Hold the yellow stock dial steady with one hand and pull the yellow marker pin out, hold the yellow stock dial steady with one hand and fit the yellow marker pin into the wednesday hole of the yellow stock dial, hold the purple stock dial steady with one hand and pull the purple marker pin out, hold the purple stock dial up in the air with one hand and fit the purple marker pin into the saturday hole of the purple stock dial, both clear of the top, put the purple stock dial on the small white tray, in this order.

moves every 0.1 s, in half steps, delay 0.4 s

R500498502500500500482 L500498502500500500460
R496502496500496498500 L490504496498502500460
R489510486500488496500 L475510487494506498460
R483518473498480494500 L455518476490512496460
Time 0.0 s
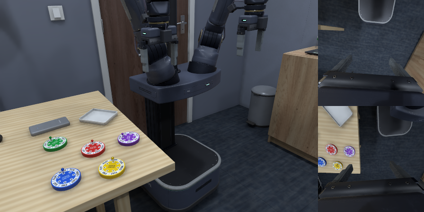C524 R498547434500600500579500561110e463464499 L581543457500600500579500561110e586469534

R476526461498474490500 L440526465486514497460
R472530455497470488500 L430530459482516497460
R472530453497466488500 L426532458482518497460
R472530453497466488500 L424532458482518497469
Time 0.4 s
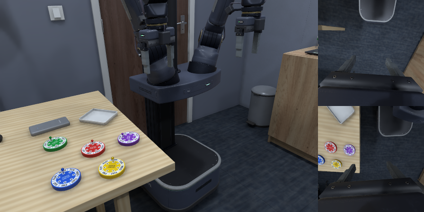C524 R497549431502600500575498566092e463464498 L578544454501600497581501559081e585469533

R470532453497466488500 L424530456480518497500
R470530455497466488500 L426530456480518497500
R472530455497466488500 L424532456482520497500
R472530453497466488500 L424532456482520497500
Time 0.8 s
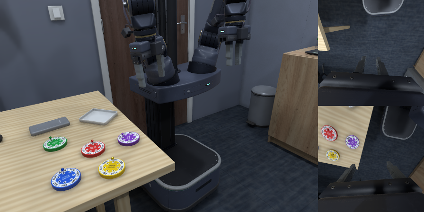C524 R492555422510600501560494580092e467464491 L564551446502599487587504549031e579471528

R472530453495466488500 L426530458482518497500
R470530455495466488500 L426528458480518497500
R470530455497466488500 L424528458480518497500
R472530455497466488500 L424530458482518497500
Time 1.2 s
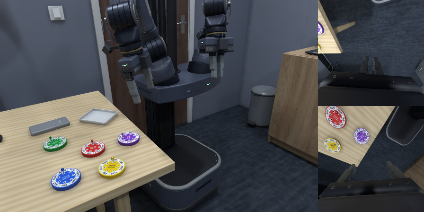C524 R484563410520598504534489594092e470467478 L545559434502596471594508533014e571474521

R472530455497466488500 L424530458482518497500
R470530455497468488500 L426528458482518497500
R470530455497468488500 L424530458480518497500
R470530457498468490500 L426530458480518497500
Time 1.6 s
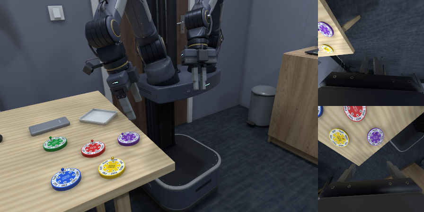C524 R478570399527596508507489599092e471474464 L529566424500591458598509519014e561480514

R470530455497466488500 L424528460482518497500
R470530455497466488500 L424528460482518497500
R470532455497468488500 L422528458482518497500
R474532463497468488500 L432530461482518497500
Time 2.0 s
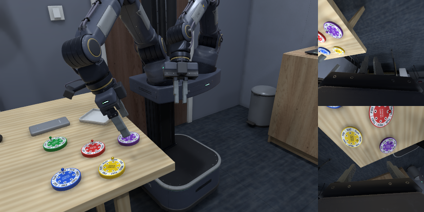C524 R472576390533593514484490598092e468486450 L514572415496585448600508506014e549488508

R481534471497468488500 L440536467480518497500
R487532483498472490500 L459534478484516497500
R494528496498480492500 L477528489488512499500
R498516502498488496500 L492518496492506498500
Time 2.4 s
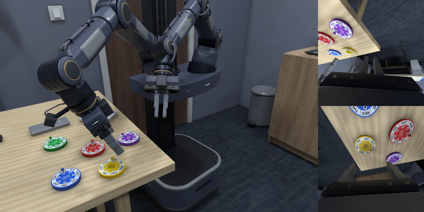C524 R465584378537590523456495590092e464504438 L495580404490577437599504489014e539501503

R500504504
hold
hold
L500498502
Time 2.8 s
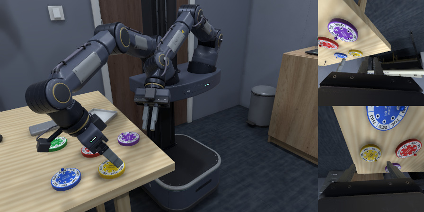C524 R462591375538588529440500580092e462521431 L487587399484570430598500479014e532511501

hold
hold
R502496504
hold
hold
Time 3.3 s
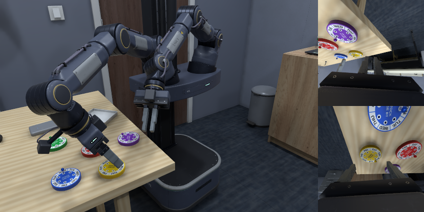C524 R462592375538588530439500579092e462522431 L487588399485570430598500478014e531512501

hold
R504512506
R506528508
R506536508
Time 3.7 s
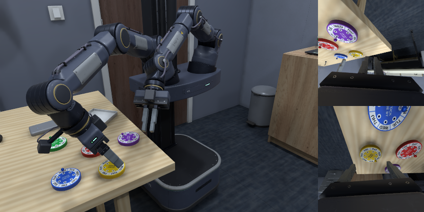C524 R462592375538588529439500579092e462521431 L487588399485570430598500478014e531512501

R504536506
R502528506
R500512504498500500460
R500504502500500500460
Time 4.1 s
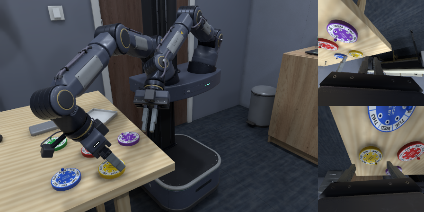C524 R463596376538588530439500579092e462522431 L487588399485570430598500478014e531512501

R500502502500500500460
hold
R500496504500500500460
R500496504500500500490
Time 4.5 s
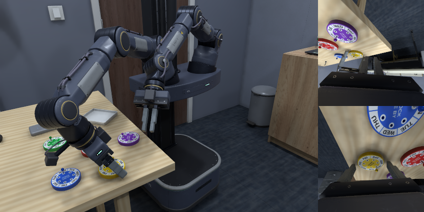C524 R463601376538588529439500579092e462524431 L487588399485570430598500478014e531512501

R500498502498500500490
R500498502498500500490
R500496502500500500500
hold
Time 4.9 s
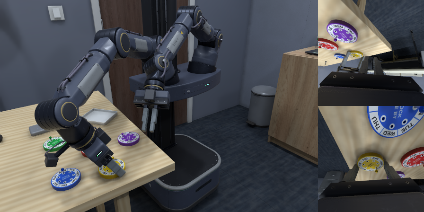C524 R463602376538588530439500579074e462525430 L487588399485570430598500478014e531512501

R502498504
hold
hold
hold
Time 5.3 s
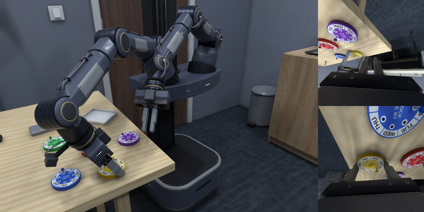C524 R463602376538588529439500579074e462524430 L487588399485570430598500478014e531512501

R500494502
R500490504
R506488508
R515488513
R531490525
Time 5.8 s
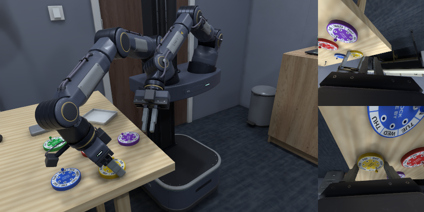C524 R463602376538588529439500579074e462524430 L487588399485570430598500478014e531512501

R550492538
R564494547
R571496553
R569500553
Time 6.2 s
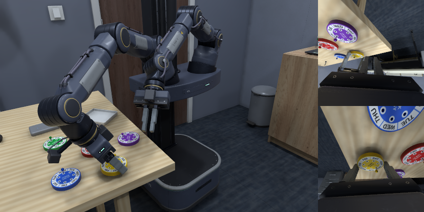C524 R465600378538588529439500579074e462521431 L487588399485570430598500478014e531512501

R562502549 L500500502
R546506536500502500500 L500510498
R529508523 L502520494
R515506511 L502532492
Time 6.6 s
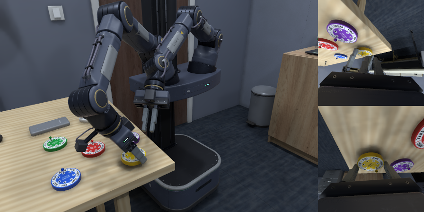C524 R478600386538588529439500579074e465507436 L487588399485570430598500478014e531512501

L500536492
L500532496
L500522500
L500510504
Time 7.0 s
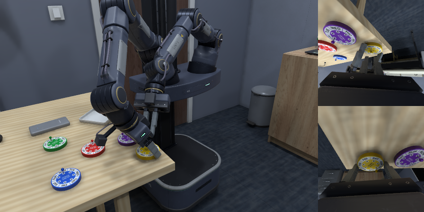C524 R488601394538588529440500580074e468500438 L487590398485570430598500478014e531514500

L500502504
hold
hold
hold
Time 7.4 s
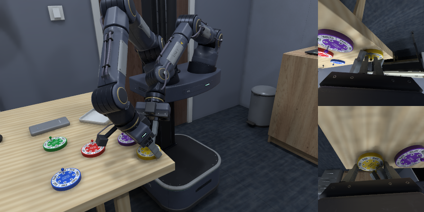C524 R488602394538588529440500580074e468500438 L487598396485570430598500479014e530520498

hold
L502496506
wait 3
L498498500
L498498500498500500486
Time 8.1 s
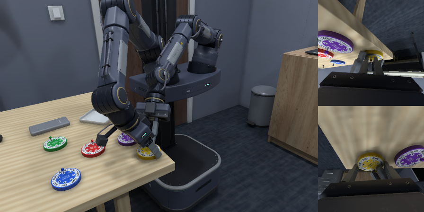C524 R488602394538588529440500580074e468500438 L487598397485570430598500479014e530520498

L500498500
hold
hold
hold
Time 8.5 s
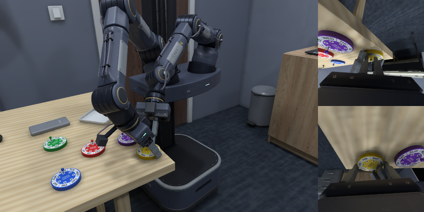C524 R488602394538588529440500580074e468500438 L487598396485570430598500478014e530520498

hold
hold
hold
L500496504
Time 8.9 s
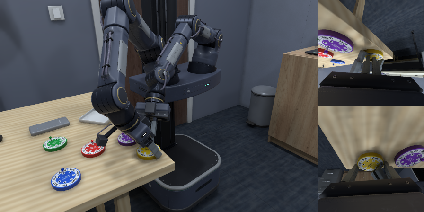C524 R488602394538588529439500580074e468500438 L487598396485569430598500478006e530520498

L500494504
L500490504
L500486502
L500484502
L500482504
L500480504
L502482502
L508488494
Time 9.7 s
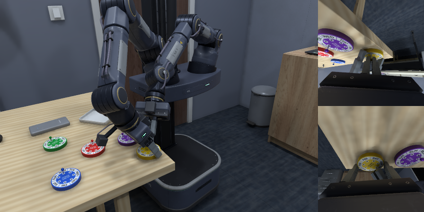C524 R488602394538588529439500580074e468500438 L487597396485569430598499478006e530520499

L513492485
L517496479
L519500477
L513504483
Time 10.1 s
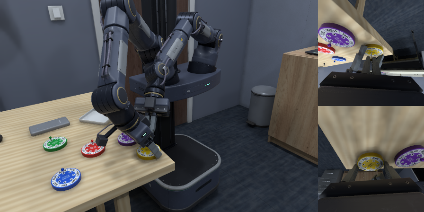C524 R488602394538588529440500580074e468500438 L486593396485569430598500478006e530517499

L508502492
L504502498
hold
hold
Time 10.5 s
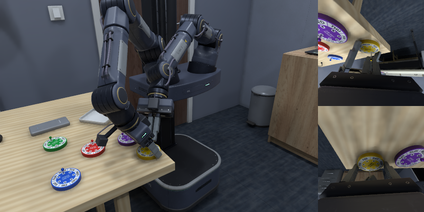C524 R488602394538588529439500580074e468500438 L490592391485569430598500478006e534521496

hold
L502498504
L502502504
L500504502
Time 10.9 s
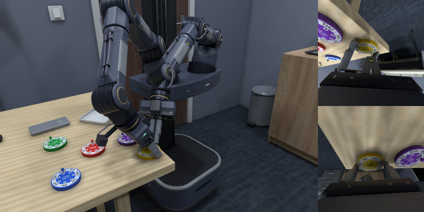C524 R488602394538588529440500580074e468500438 L491593390485569430598500478006e535522495

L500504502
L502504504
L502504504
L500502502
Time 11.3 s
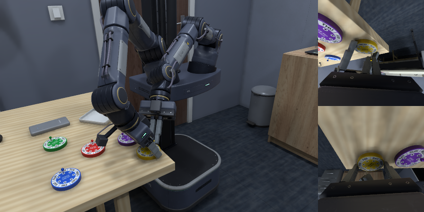C524 R488602394538588529440500580074e468500438 L491594390485569430598500478006e535522495

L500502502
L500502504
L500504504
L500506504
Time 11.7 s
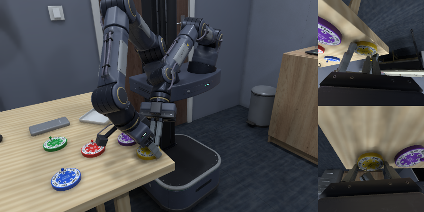C524 R488602394538588529440500580074e468500438 L491595390485569430598500479006e535523495

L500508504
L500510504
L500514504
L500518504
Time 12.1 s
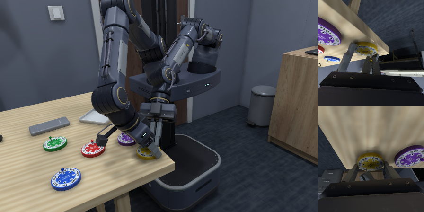C524 R488602394538588529440500580074e468500438 L491595390485569429598500479006e534524495

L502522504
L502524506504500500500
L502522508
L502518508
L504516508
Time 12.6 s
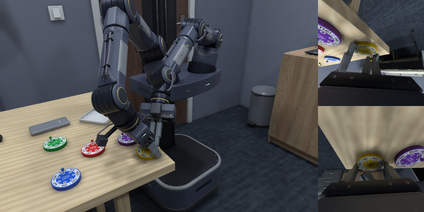C524 R488602394538588529440500580074e468501438 L491595389484568429598500478006e534524495

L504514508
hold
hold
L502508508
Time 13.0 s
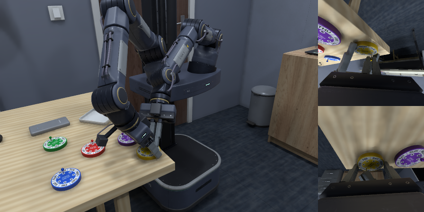C524 R488602394538588529440500580074e468501438 L491596389484568429598500478006e534524495

L502504508
L502498508
L502492506
L502488504
L500486504
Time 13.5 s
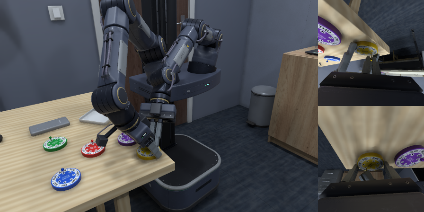C524 R488602394538588529439500580074e468501438 L491596389484569429598500478006e535524495

L500490504
L500494502
hold
hold
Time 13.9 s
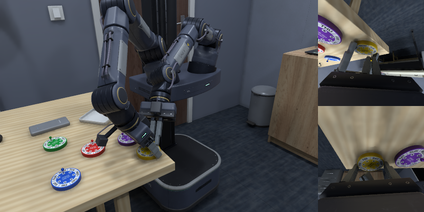C524 R488602394538588529439500580074e468500438 L491594390484570430598500478006e535523495

L500502498500500502500
L500506494500500504500
L500506498
L498502502
hold
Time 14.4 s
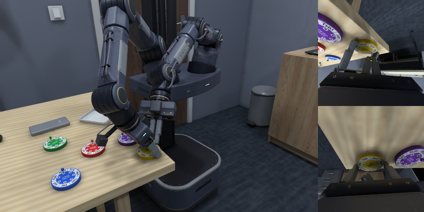C524 R488602394538588529440500580074e468500438 L491594390484570430598500478006e535523495

hold
hold
L500500502
hold
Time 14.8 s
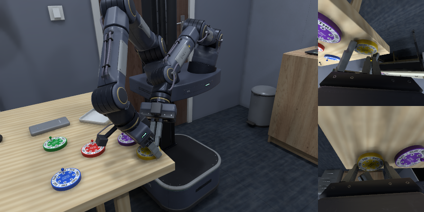C524 R488602394538588529440500580074e468500438 L491595389483569430598502478006e536525494

L502502502
L502502502
L500502502
L500502504
L500504504
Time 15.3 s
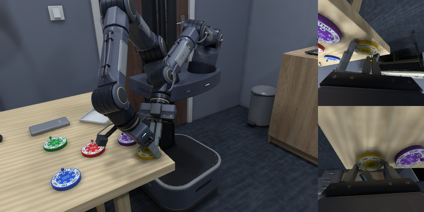C524 R488602394538588529440500580074e468500438 L491595389483570430598502478006e536525494

L500504504
L500506504
L500506504
L500508502
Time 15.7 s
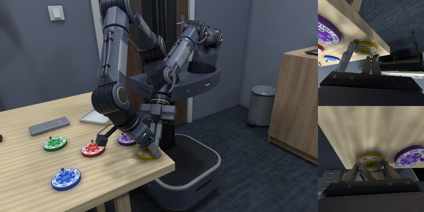C524 R488602394538588529440500580074e468500438 L491596389483569430598502478006e536526494

L500512502
L502516504
L502520504
L502520504502500500500
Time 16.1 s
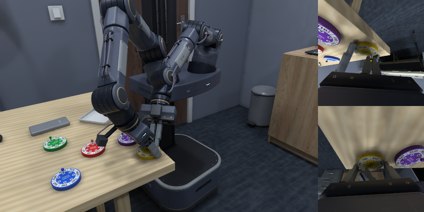C524 R488602394538588529440500580074e468501438 L491596389483569430598502478006e535526494

hold
L502518504
L502514504
hold
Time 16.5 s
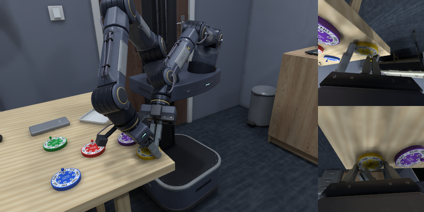C524 R488602394538588529440500580074e468501438 L491596388483569429598502478006e535526494

hold
L502508506
L502506506
L502504508
hold
L500506506
L500508506
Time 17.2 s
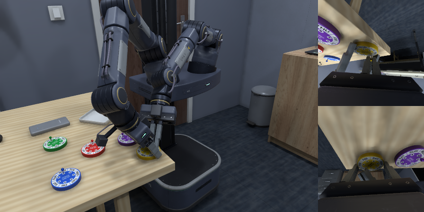C524 R488602394538588529440500580074e468501438 L491596388483569429598502478006e535526494

L500510506
hold
L500514506
L502516506
L502518506
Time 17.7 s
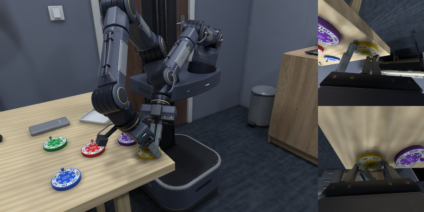C524 R488602394538588529439500580074e468500438 L491596389483569429598502478006e535526494

L502520506
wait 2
L502516504
L500514502
L500512502
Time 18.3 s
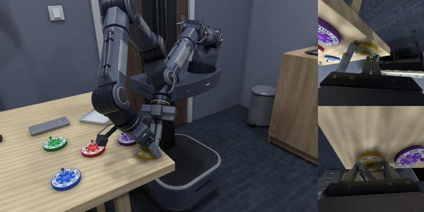C524 R488602394538588529440500580074e468501438 L491597389482568429598502478006e535526494

L502512504
hold
hold
L502506504
L502500504502500500510
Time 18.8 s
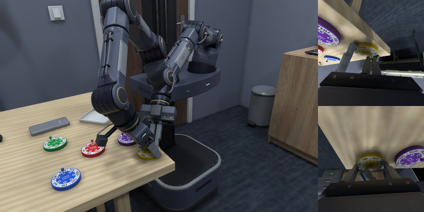C524 R488602394538588529440500580074e468501438 L491597389483569429598502478006e535526494

L502500504502500500509
hold
hold
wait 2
L500496504
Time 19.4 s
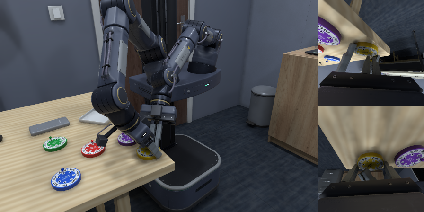C524 R488602394538588529440500580074e468500438 L491597389483569430598503478006e536526494

L500494510
L503494514
hold
hold
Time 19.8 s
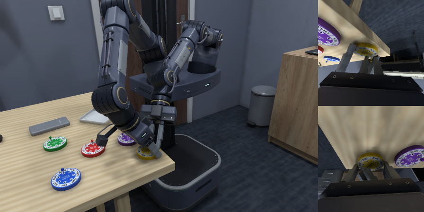C524 R488602394538588529439500580074e468500438 L491597389483569430598502478015e536526494

hold
hold
L500498500500500500486
hold
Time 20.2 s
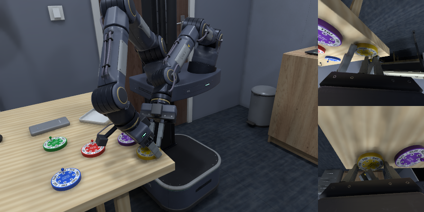C524 R488602394538588529439500580074e468500438 L491596390483569430598502478015e535523495

hold
hold
hold
hold
hold
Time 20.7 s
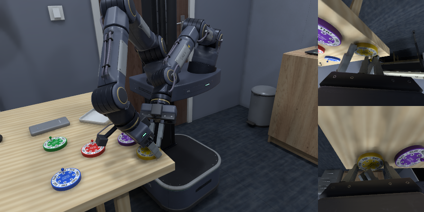C524 R488602394538588529440500580074e468500438 L491596390483569430598502478015e536524494

hold
L500496504492500500500
L500496506486500503500
L500496506490500502500
hold
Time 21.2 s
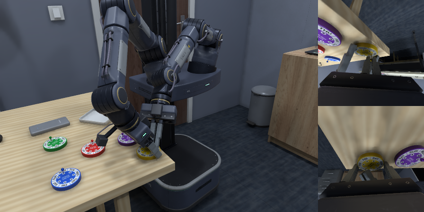C524 R488602394538588529440500580074e468500438 L491596390483569430598502478006e536524494

L502500502
hold
L502502504
L500504504
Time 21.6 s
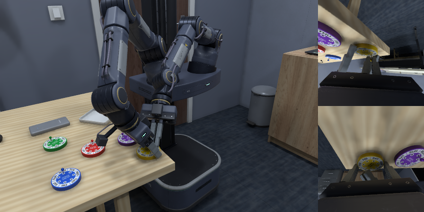C524 R488602394538588529439500580074e468500438 L491596390482565426598502478006e532522496

L500506504
L500508504500500500500
L502512504
L502512506
L502510506
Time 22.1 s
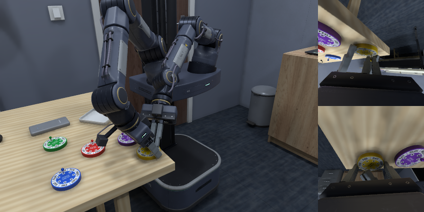C524 R488602394538588529439500580074e468500438 L491596390482564426598502478006e532522496

hold
L500502504
L500500504
L500498504
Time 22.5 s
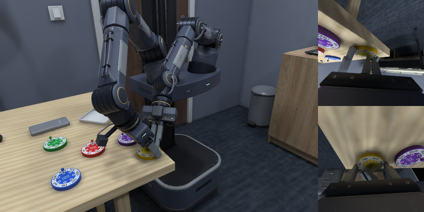C524 R488602394538588529439500580074e468500438 L491598390482564425598502478006e532523496

hold
hold
L500498504500500500510
L500498504500500500509
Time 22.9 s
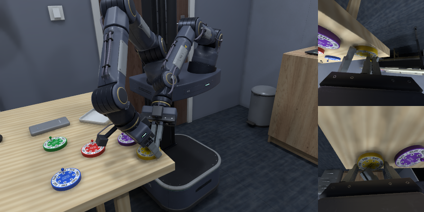C524 R488602394538588529439500580074e468500438 L491598390482564425598502478006e532523496

hold
hold
hold
hold
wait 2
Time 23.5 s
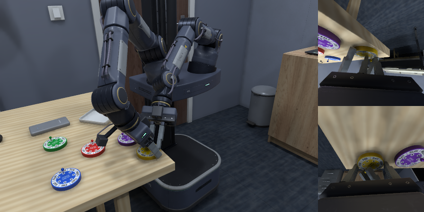C524 R488602394538588529439500580074e468500438 L491598390482564426598502478015e532523496

L502492502
L502486502
R500494502 L500480504
R500492502 L500474506
R496488498 L502470510
R488488493 L503468514
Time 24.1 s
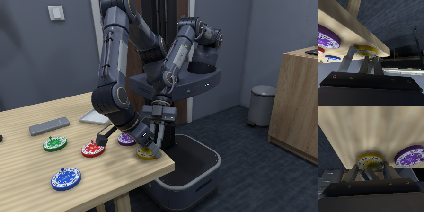C524 R488602394538588529440500580074e468500438 L491597390482564426598502478015e532523496

R469490481 L503470514
R450494468 L505478514
R436498457 L504488510
R430498451
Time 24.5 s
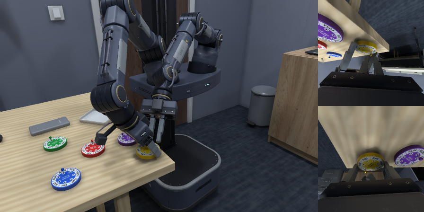C524 R488600394538588529440500580074e468500439 L491592391482564426598502478015e533518497

R432500453
R438504457
R457508470
R473510485500500500518
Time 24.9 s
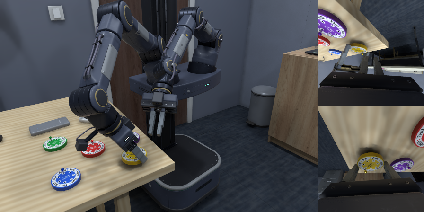C524 R476599385538588529439500580074e465506436 L492588393482564426598502478015e533513499

R488506495
L500498504
hold
hold
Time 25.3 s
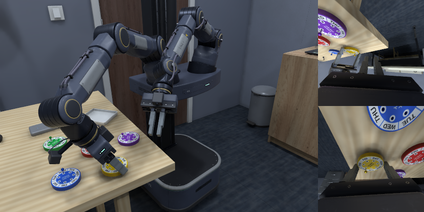C524 R464601377538588529439500580074e462521431 L492588393482564426598502478015e533513499

hold
hold
hold
R500486502 L494498506500506500500
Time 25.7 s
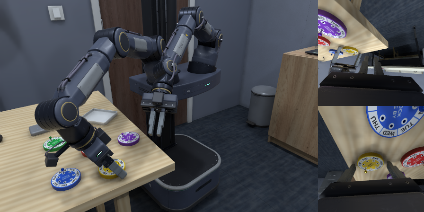C524 R463602376538588529439500580092e461524431 L492588393482564426598502478015e533513500

R500472502 L486498511502510498500
R502460506498502500500 L479496517504514498500
R503456512500506498500 L473496521504520496500
R505464524502512494500 L473498523504522496500e535504482
R506478536502520492500e489448525 L473498523504522498500
R508486546502526490500 L471498523504522498500
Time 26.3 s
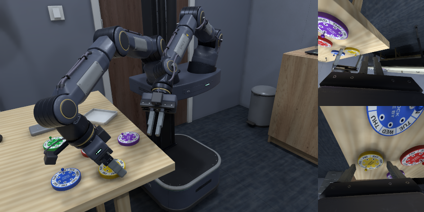C524 R463600376538588529439500580092e461523431 L491588394480565427597502475015e534513499

R510492552503530488500 L471498523504522496500
R511496556503534488500 L471498523506522496500
R511496556503534488500 L471498523506522496500
R511496554503532488500 L471498523504524498500
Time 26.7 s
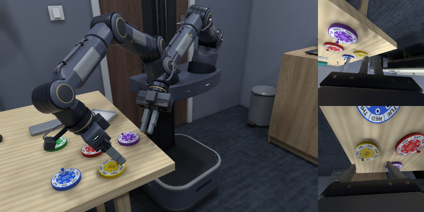C524 R464592380544586526447501585092e459512435 L484588398470568433592500460015e541512496

R509496554503532488500 L471498523504524498500
R508496552501532488500 L473498525504522496500
R508496552501532486500 L473498525504522496500
R509496554503532486500 L471498523506522498500
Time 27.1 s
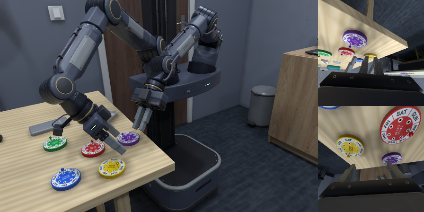C524 R466592392557581515470503595092e455500444 L478588403462572441584499445015e546515493

R506496548503530488500 L475500521506520498500
R506496540504524492500 L481498519504516498500
R504496532502518494500 L485498517502512498500
R503498518
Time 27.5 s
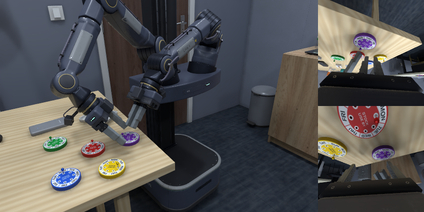C524 R468591401565576503492503600092e451492453 L472588407455574450574499433015e549519491

R500498506500502498500
hold
hold
R504514502 L492508502
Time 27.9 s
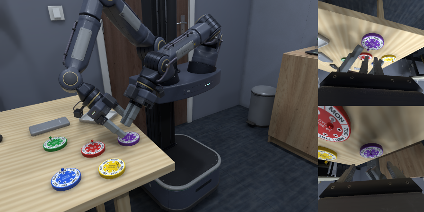C524 R470591411571570489514500599092e450487460 L467588411450577460563500422015e548523490

R506530500 L484522503
R506538500 L484532503
R502536502 L490530502
R502528504 L494526504
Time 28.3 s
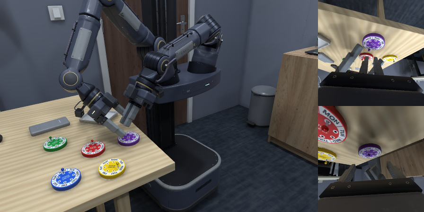C524 R470591412571569489515500599092e450487460 L466588411450577460563500422015e548523490

R500516502500500500460 L498520504
R500506502500500500460 L500514502
R500500502500500502460 L502508502
R500498502500500502460 L500502502
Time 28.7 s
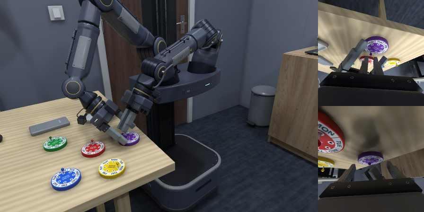C524 R471599412572569489515500599092e447492456 L463594411450577460563500422015e544528490

R500498502500500500460
R500498502500500500490
R500498502500500500490
R500498504500500500490
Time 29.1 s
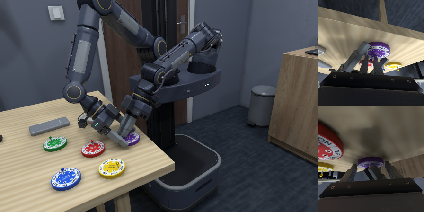C524 R471601412571569489515500599083e447493455 L463598411450577460563500422015e544530490

hold
hold
hold
L502498504500500500486
hold
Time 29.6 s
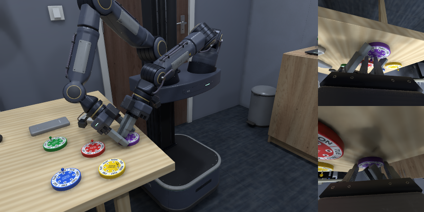C524 R471601412571569489515500599074e447493455 L463598411450577460563500422015e544530490

hold
hold
hold
L500498502
hold
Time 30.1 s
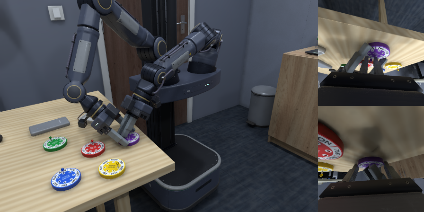C524 R471601412571569489515500599074e447493455 L463598411450577460563500422014e544530490

hold
L500494502
L500492502
L500488502
L500486502
L500484502
L500484502
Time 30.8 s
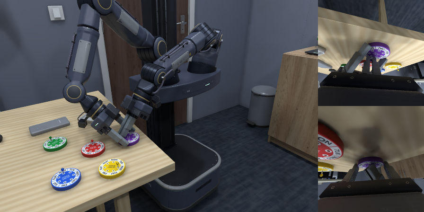C524 R471601412571569489515500599074e447493455 L463598411450577460563500422006e544530490

L500484502
L500482504
R498490506 L502476506
R494480510 L502470506
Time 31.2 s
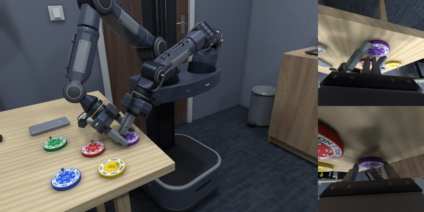C524 R470601412571570489515500599074e447493455 L463596411450577460563500422006e544529490

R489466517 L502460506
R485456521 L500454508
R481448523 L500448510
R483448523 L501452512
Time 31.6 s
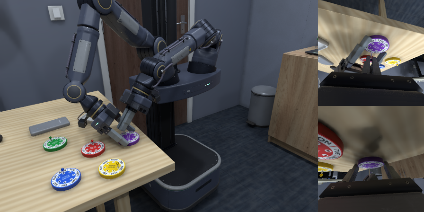C524 R471601412571569489515500599074e447493456 L463593411450577460563500422006e544526490

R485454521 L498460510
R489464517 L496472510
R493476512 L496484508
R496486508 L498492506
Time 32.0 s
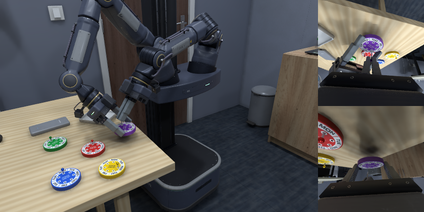C524 R467592416571570489515500599074e449487461 L463582412450577460563500422006e545520492

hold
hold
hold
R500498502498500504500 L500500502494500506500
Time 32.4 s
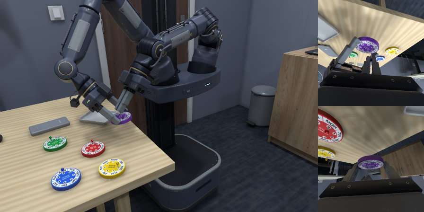C524 R465585419571570489515500599074e451482466 L463576414450577460563500422006e546516493

R500498502498500510500 L500500502492500510500
R500496502499500514500 L500502504493500512500
R500496502501500512500 L500502504493500512500
hold
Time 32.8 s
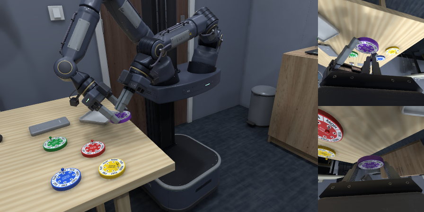C524 R464584419571570489515500599074e451482466 L462576414450577460563500422006e546516493

L500500502
hold
hold
R500498504 L502498502496500502500
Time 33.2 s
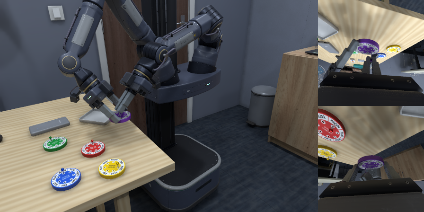C524 R464584419565575489515501599074e453479468 L462577414444570456563501422006e550515492

L502500502494500502500
L502502502
R500498502 L500502502
L500504502
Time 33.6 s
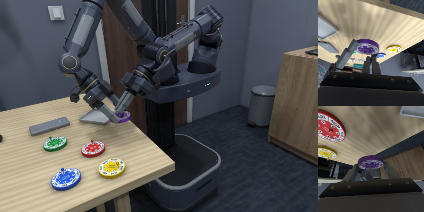C524 R464584419565575489515501599074e453479468 L462577414443569455563501422006e550515492

hold
L500502504
L500504504
L500504504
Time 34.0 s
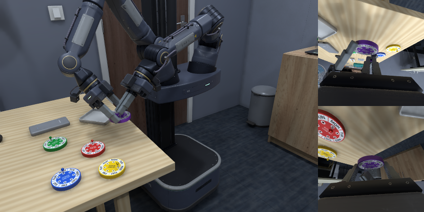C524 R464584419565575489515501599074e453479468 L462578414443568454563500422006e551515492

L500504502
L500504502
L500506504
L500512504
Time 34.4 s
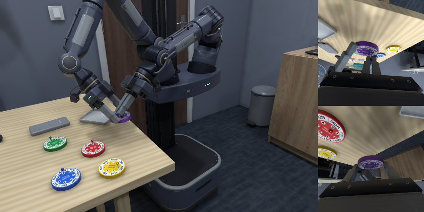C524 R464584419565576489515501599074e453479468 L462579414443568454563500422006e551515492

R502496502498500500500 L502514504
L502512502
R500494502
L500500504
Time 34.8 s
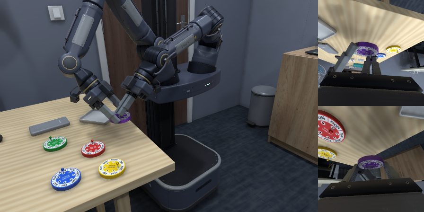C524 R464584419564576489515501599074e453479468 L462580414443568454563500422006e551515492

L500496504
L500496504
hold
L500498502
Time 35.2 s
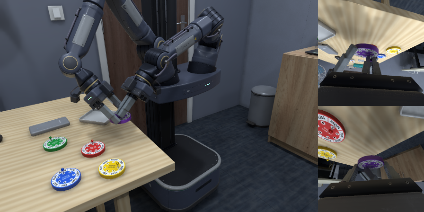C524 R464584419564576489515501599074e453479468 L462581414443567454563500422006e551516491

hold
L500498502500500500510
L500498504500500500509
hold
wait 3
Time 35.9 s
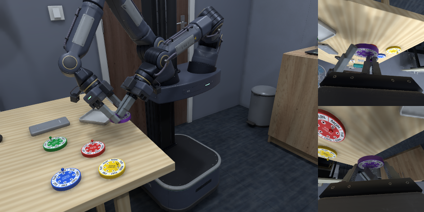C524 R464584419564576489515501599074e453479468 L462580414443568454563500422006e551516492

hold
hold
L500498502500500500486
hold
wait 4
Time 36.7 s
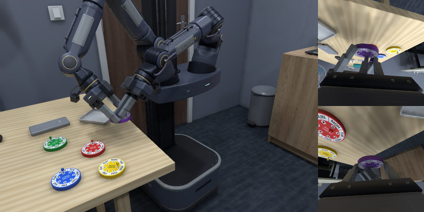C524 R464584419564576489515502599074e453479468 L462580414443568454563500422015e551516492

hold
L502502502
L502506502
L502510502
L500510502
hold
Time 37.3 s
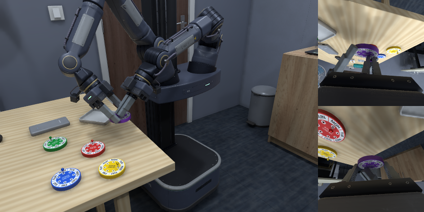C524 R464584419564576489515502599074e453479468 L462580414443568454563500422006e551516492

L502504502
L502496504
L500492504
hold
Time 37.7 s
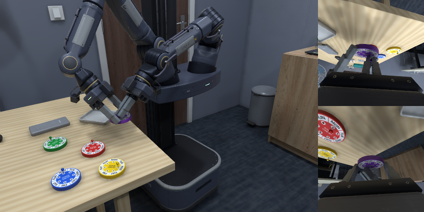C524 R464584419564576489515501599074e453479468 L462581414442567454563500422006e551516491

L500496502
hold
hold
L502496502498500500510
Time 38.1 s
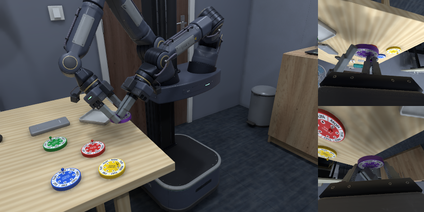C524 R464584419565576489515502599074e453479468 L462581414443568454563500422006e551516492

L500496502498500500509
hold
hold
hold
L502498504
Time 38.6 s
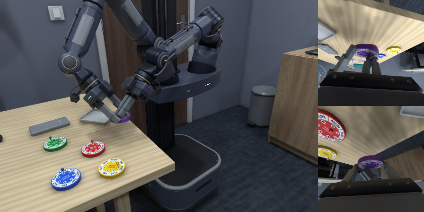C524 R464584419565575489515502599074e453479468 L462580414443568454563500422006e551516492

hold
hold
hold
L500492502
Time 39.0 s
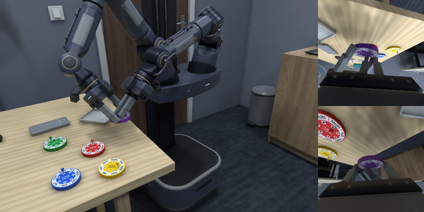C524 R464584419564576489515502599074e453479468 L462580414443568454563500422015e551516492

R498498506500498500500 L500482504e506502498
R489498519500494500500 L502472506e510494500
R476500535500488500500 L508468508500500500521e510482506
R457504556500478500500 L521464515
R445506571500472500500 L531464527
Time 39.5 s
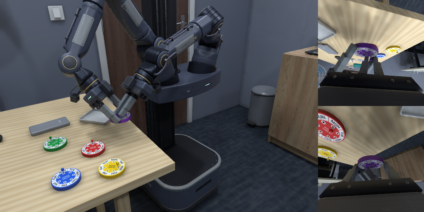C524 R464584419565576489515502599074e453479468 L462579414443568454563499422015e551515492

R438504581500468500500 L544462536
R434504585500466500500 L550462540
R434506583500466500500 L546466538
R436510581500464500500 L540472532
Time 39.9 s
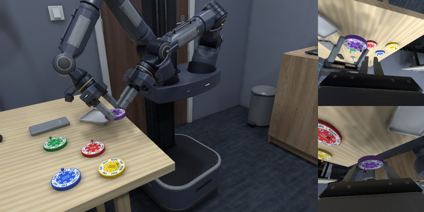C524 R457585428565576497503502600074e452479468 L465572416443568454563499422015e554511493

R443516573500466500500 L529480523
R457524556502468502500e461522514 L515488515
R474528535500474502500e457522522
R485528519500482500500e467520516
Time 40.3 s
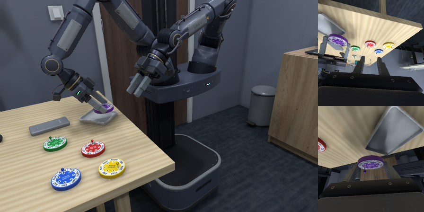C524 R442586446564575514477502597074e447482469 L475565424443567453563499422036e564499498

R496516506500490500500e482514505 L502498502
hold
R502498502
hold
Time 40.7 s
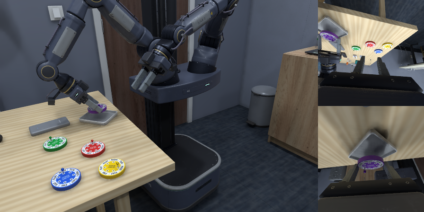C524 R434592456560575527457502590074e440487471 L478563426443568454563499422036e568495500

R500498502
hold
R500506502
R502518502
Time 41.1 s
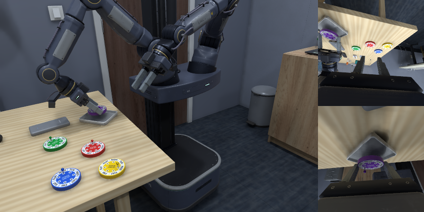C524 R434593456559576529454501589074e437488472 L478563426443568454563500422036e568495500

R502524502
R502526502
R500522502
R500512504
R500506502500500500510e490506506
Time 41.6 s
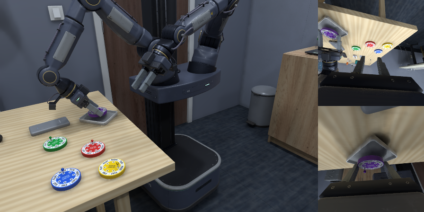C524 R434596456559575529454501589074e437489471 L478563426443568454563500422036e568495500

R500502502
hold
hold
R500502502498500500500
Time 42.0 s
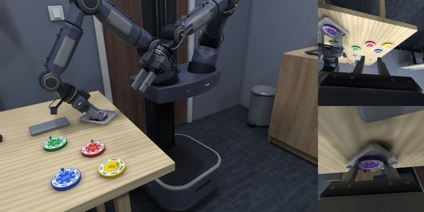C524 R434600457559575529454501589074e435492470 L478563426443568454563500422036e568495500

hold
hold
hold
R500484502e500492510
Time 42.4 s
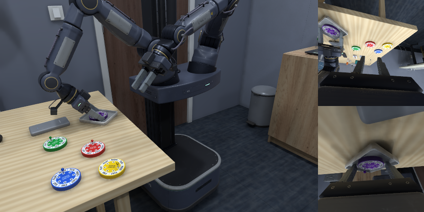C524 R434601457559575530454501589084e434493471 L478563426443568454563500422036e568495500

R500464502e503482522
R496442500
R490428496
R477414489
R469410487
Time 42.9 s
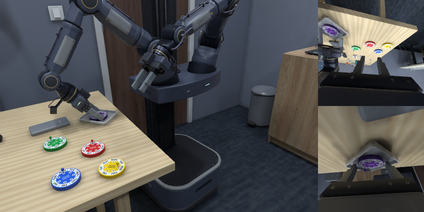C524 R434600456559575529454501589084e434492472 L478563426443568454563500422036e568495500

R471422489
R478444491
R486468497
hold
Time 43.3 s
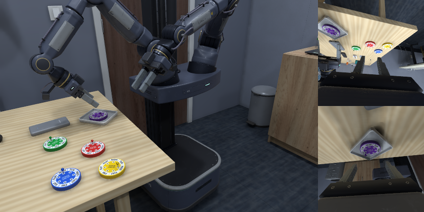C524 R430582455559576529454501589084e438485476 L478563426443568454563500422036e568495500

hold
hold
hold
hold
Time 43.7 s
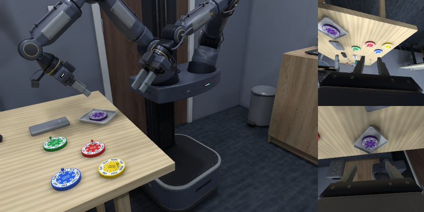C524 R426572453559576529454501589084e441482477 L478563426443568454563500422036e568495500

hold
hold
hold
hold
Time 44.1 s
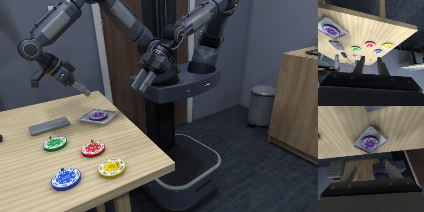C524 R426572453559575529454501589084e441482477 L478563426443568454563500422036e568495500

hold
hold
hold
hold
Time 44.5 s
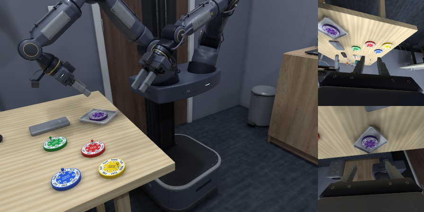C524 R426572453559575529454501589084e441482477 L478563426443568454563500422036e568495500

done
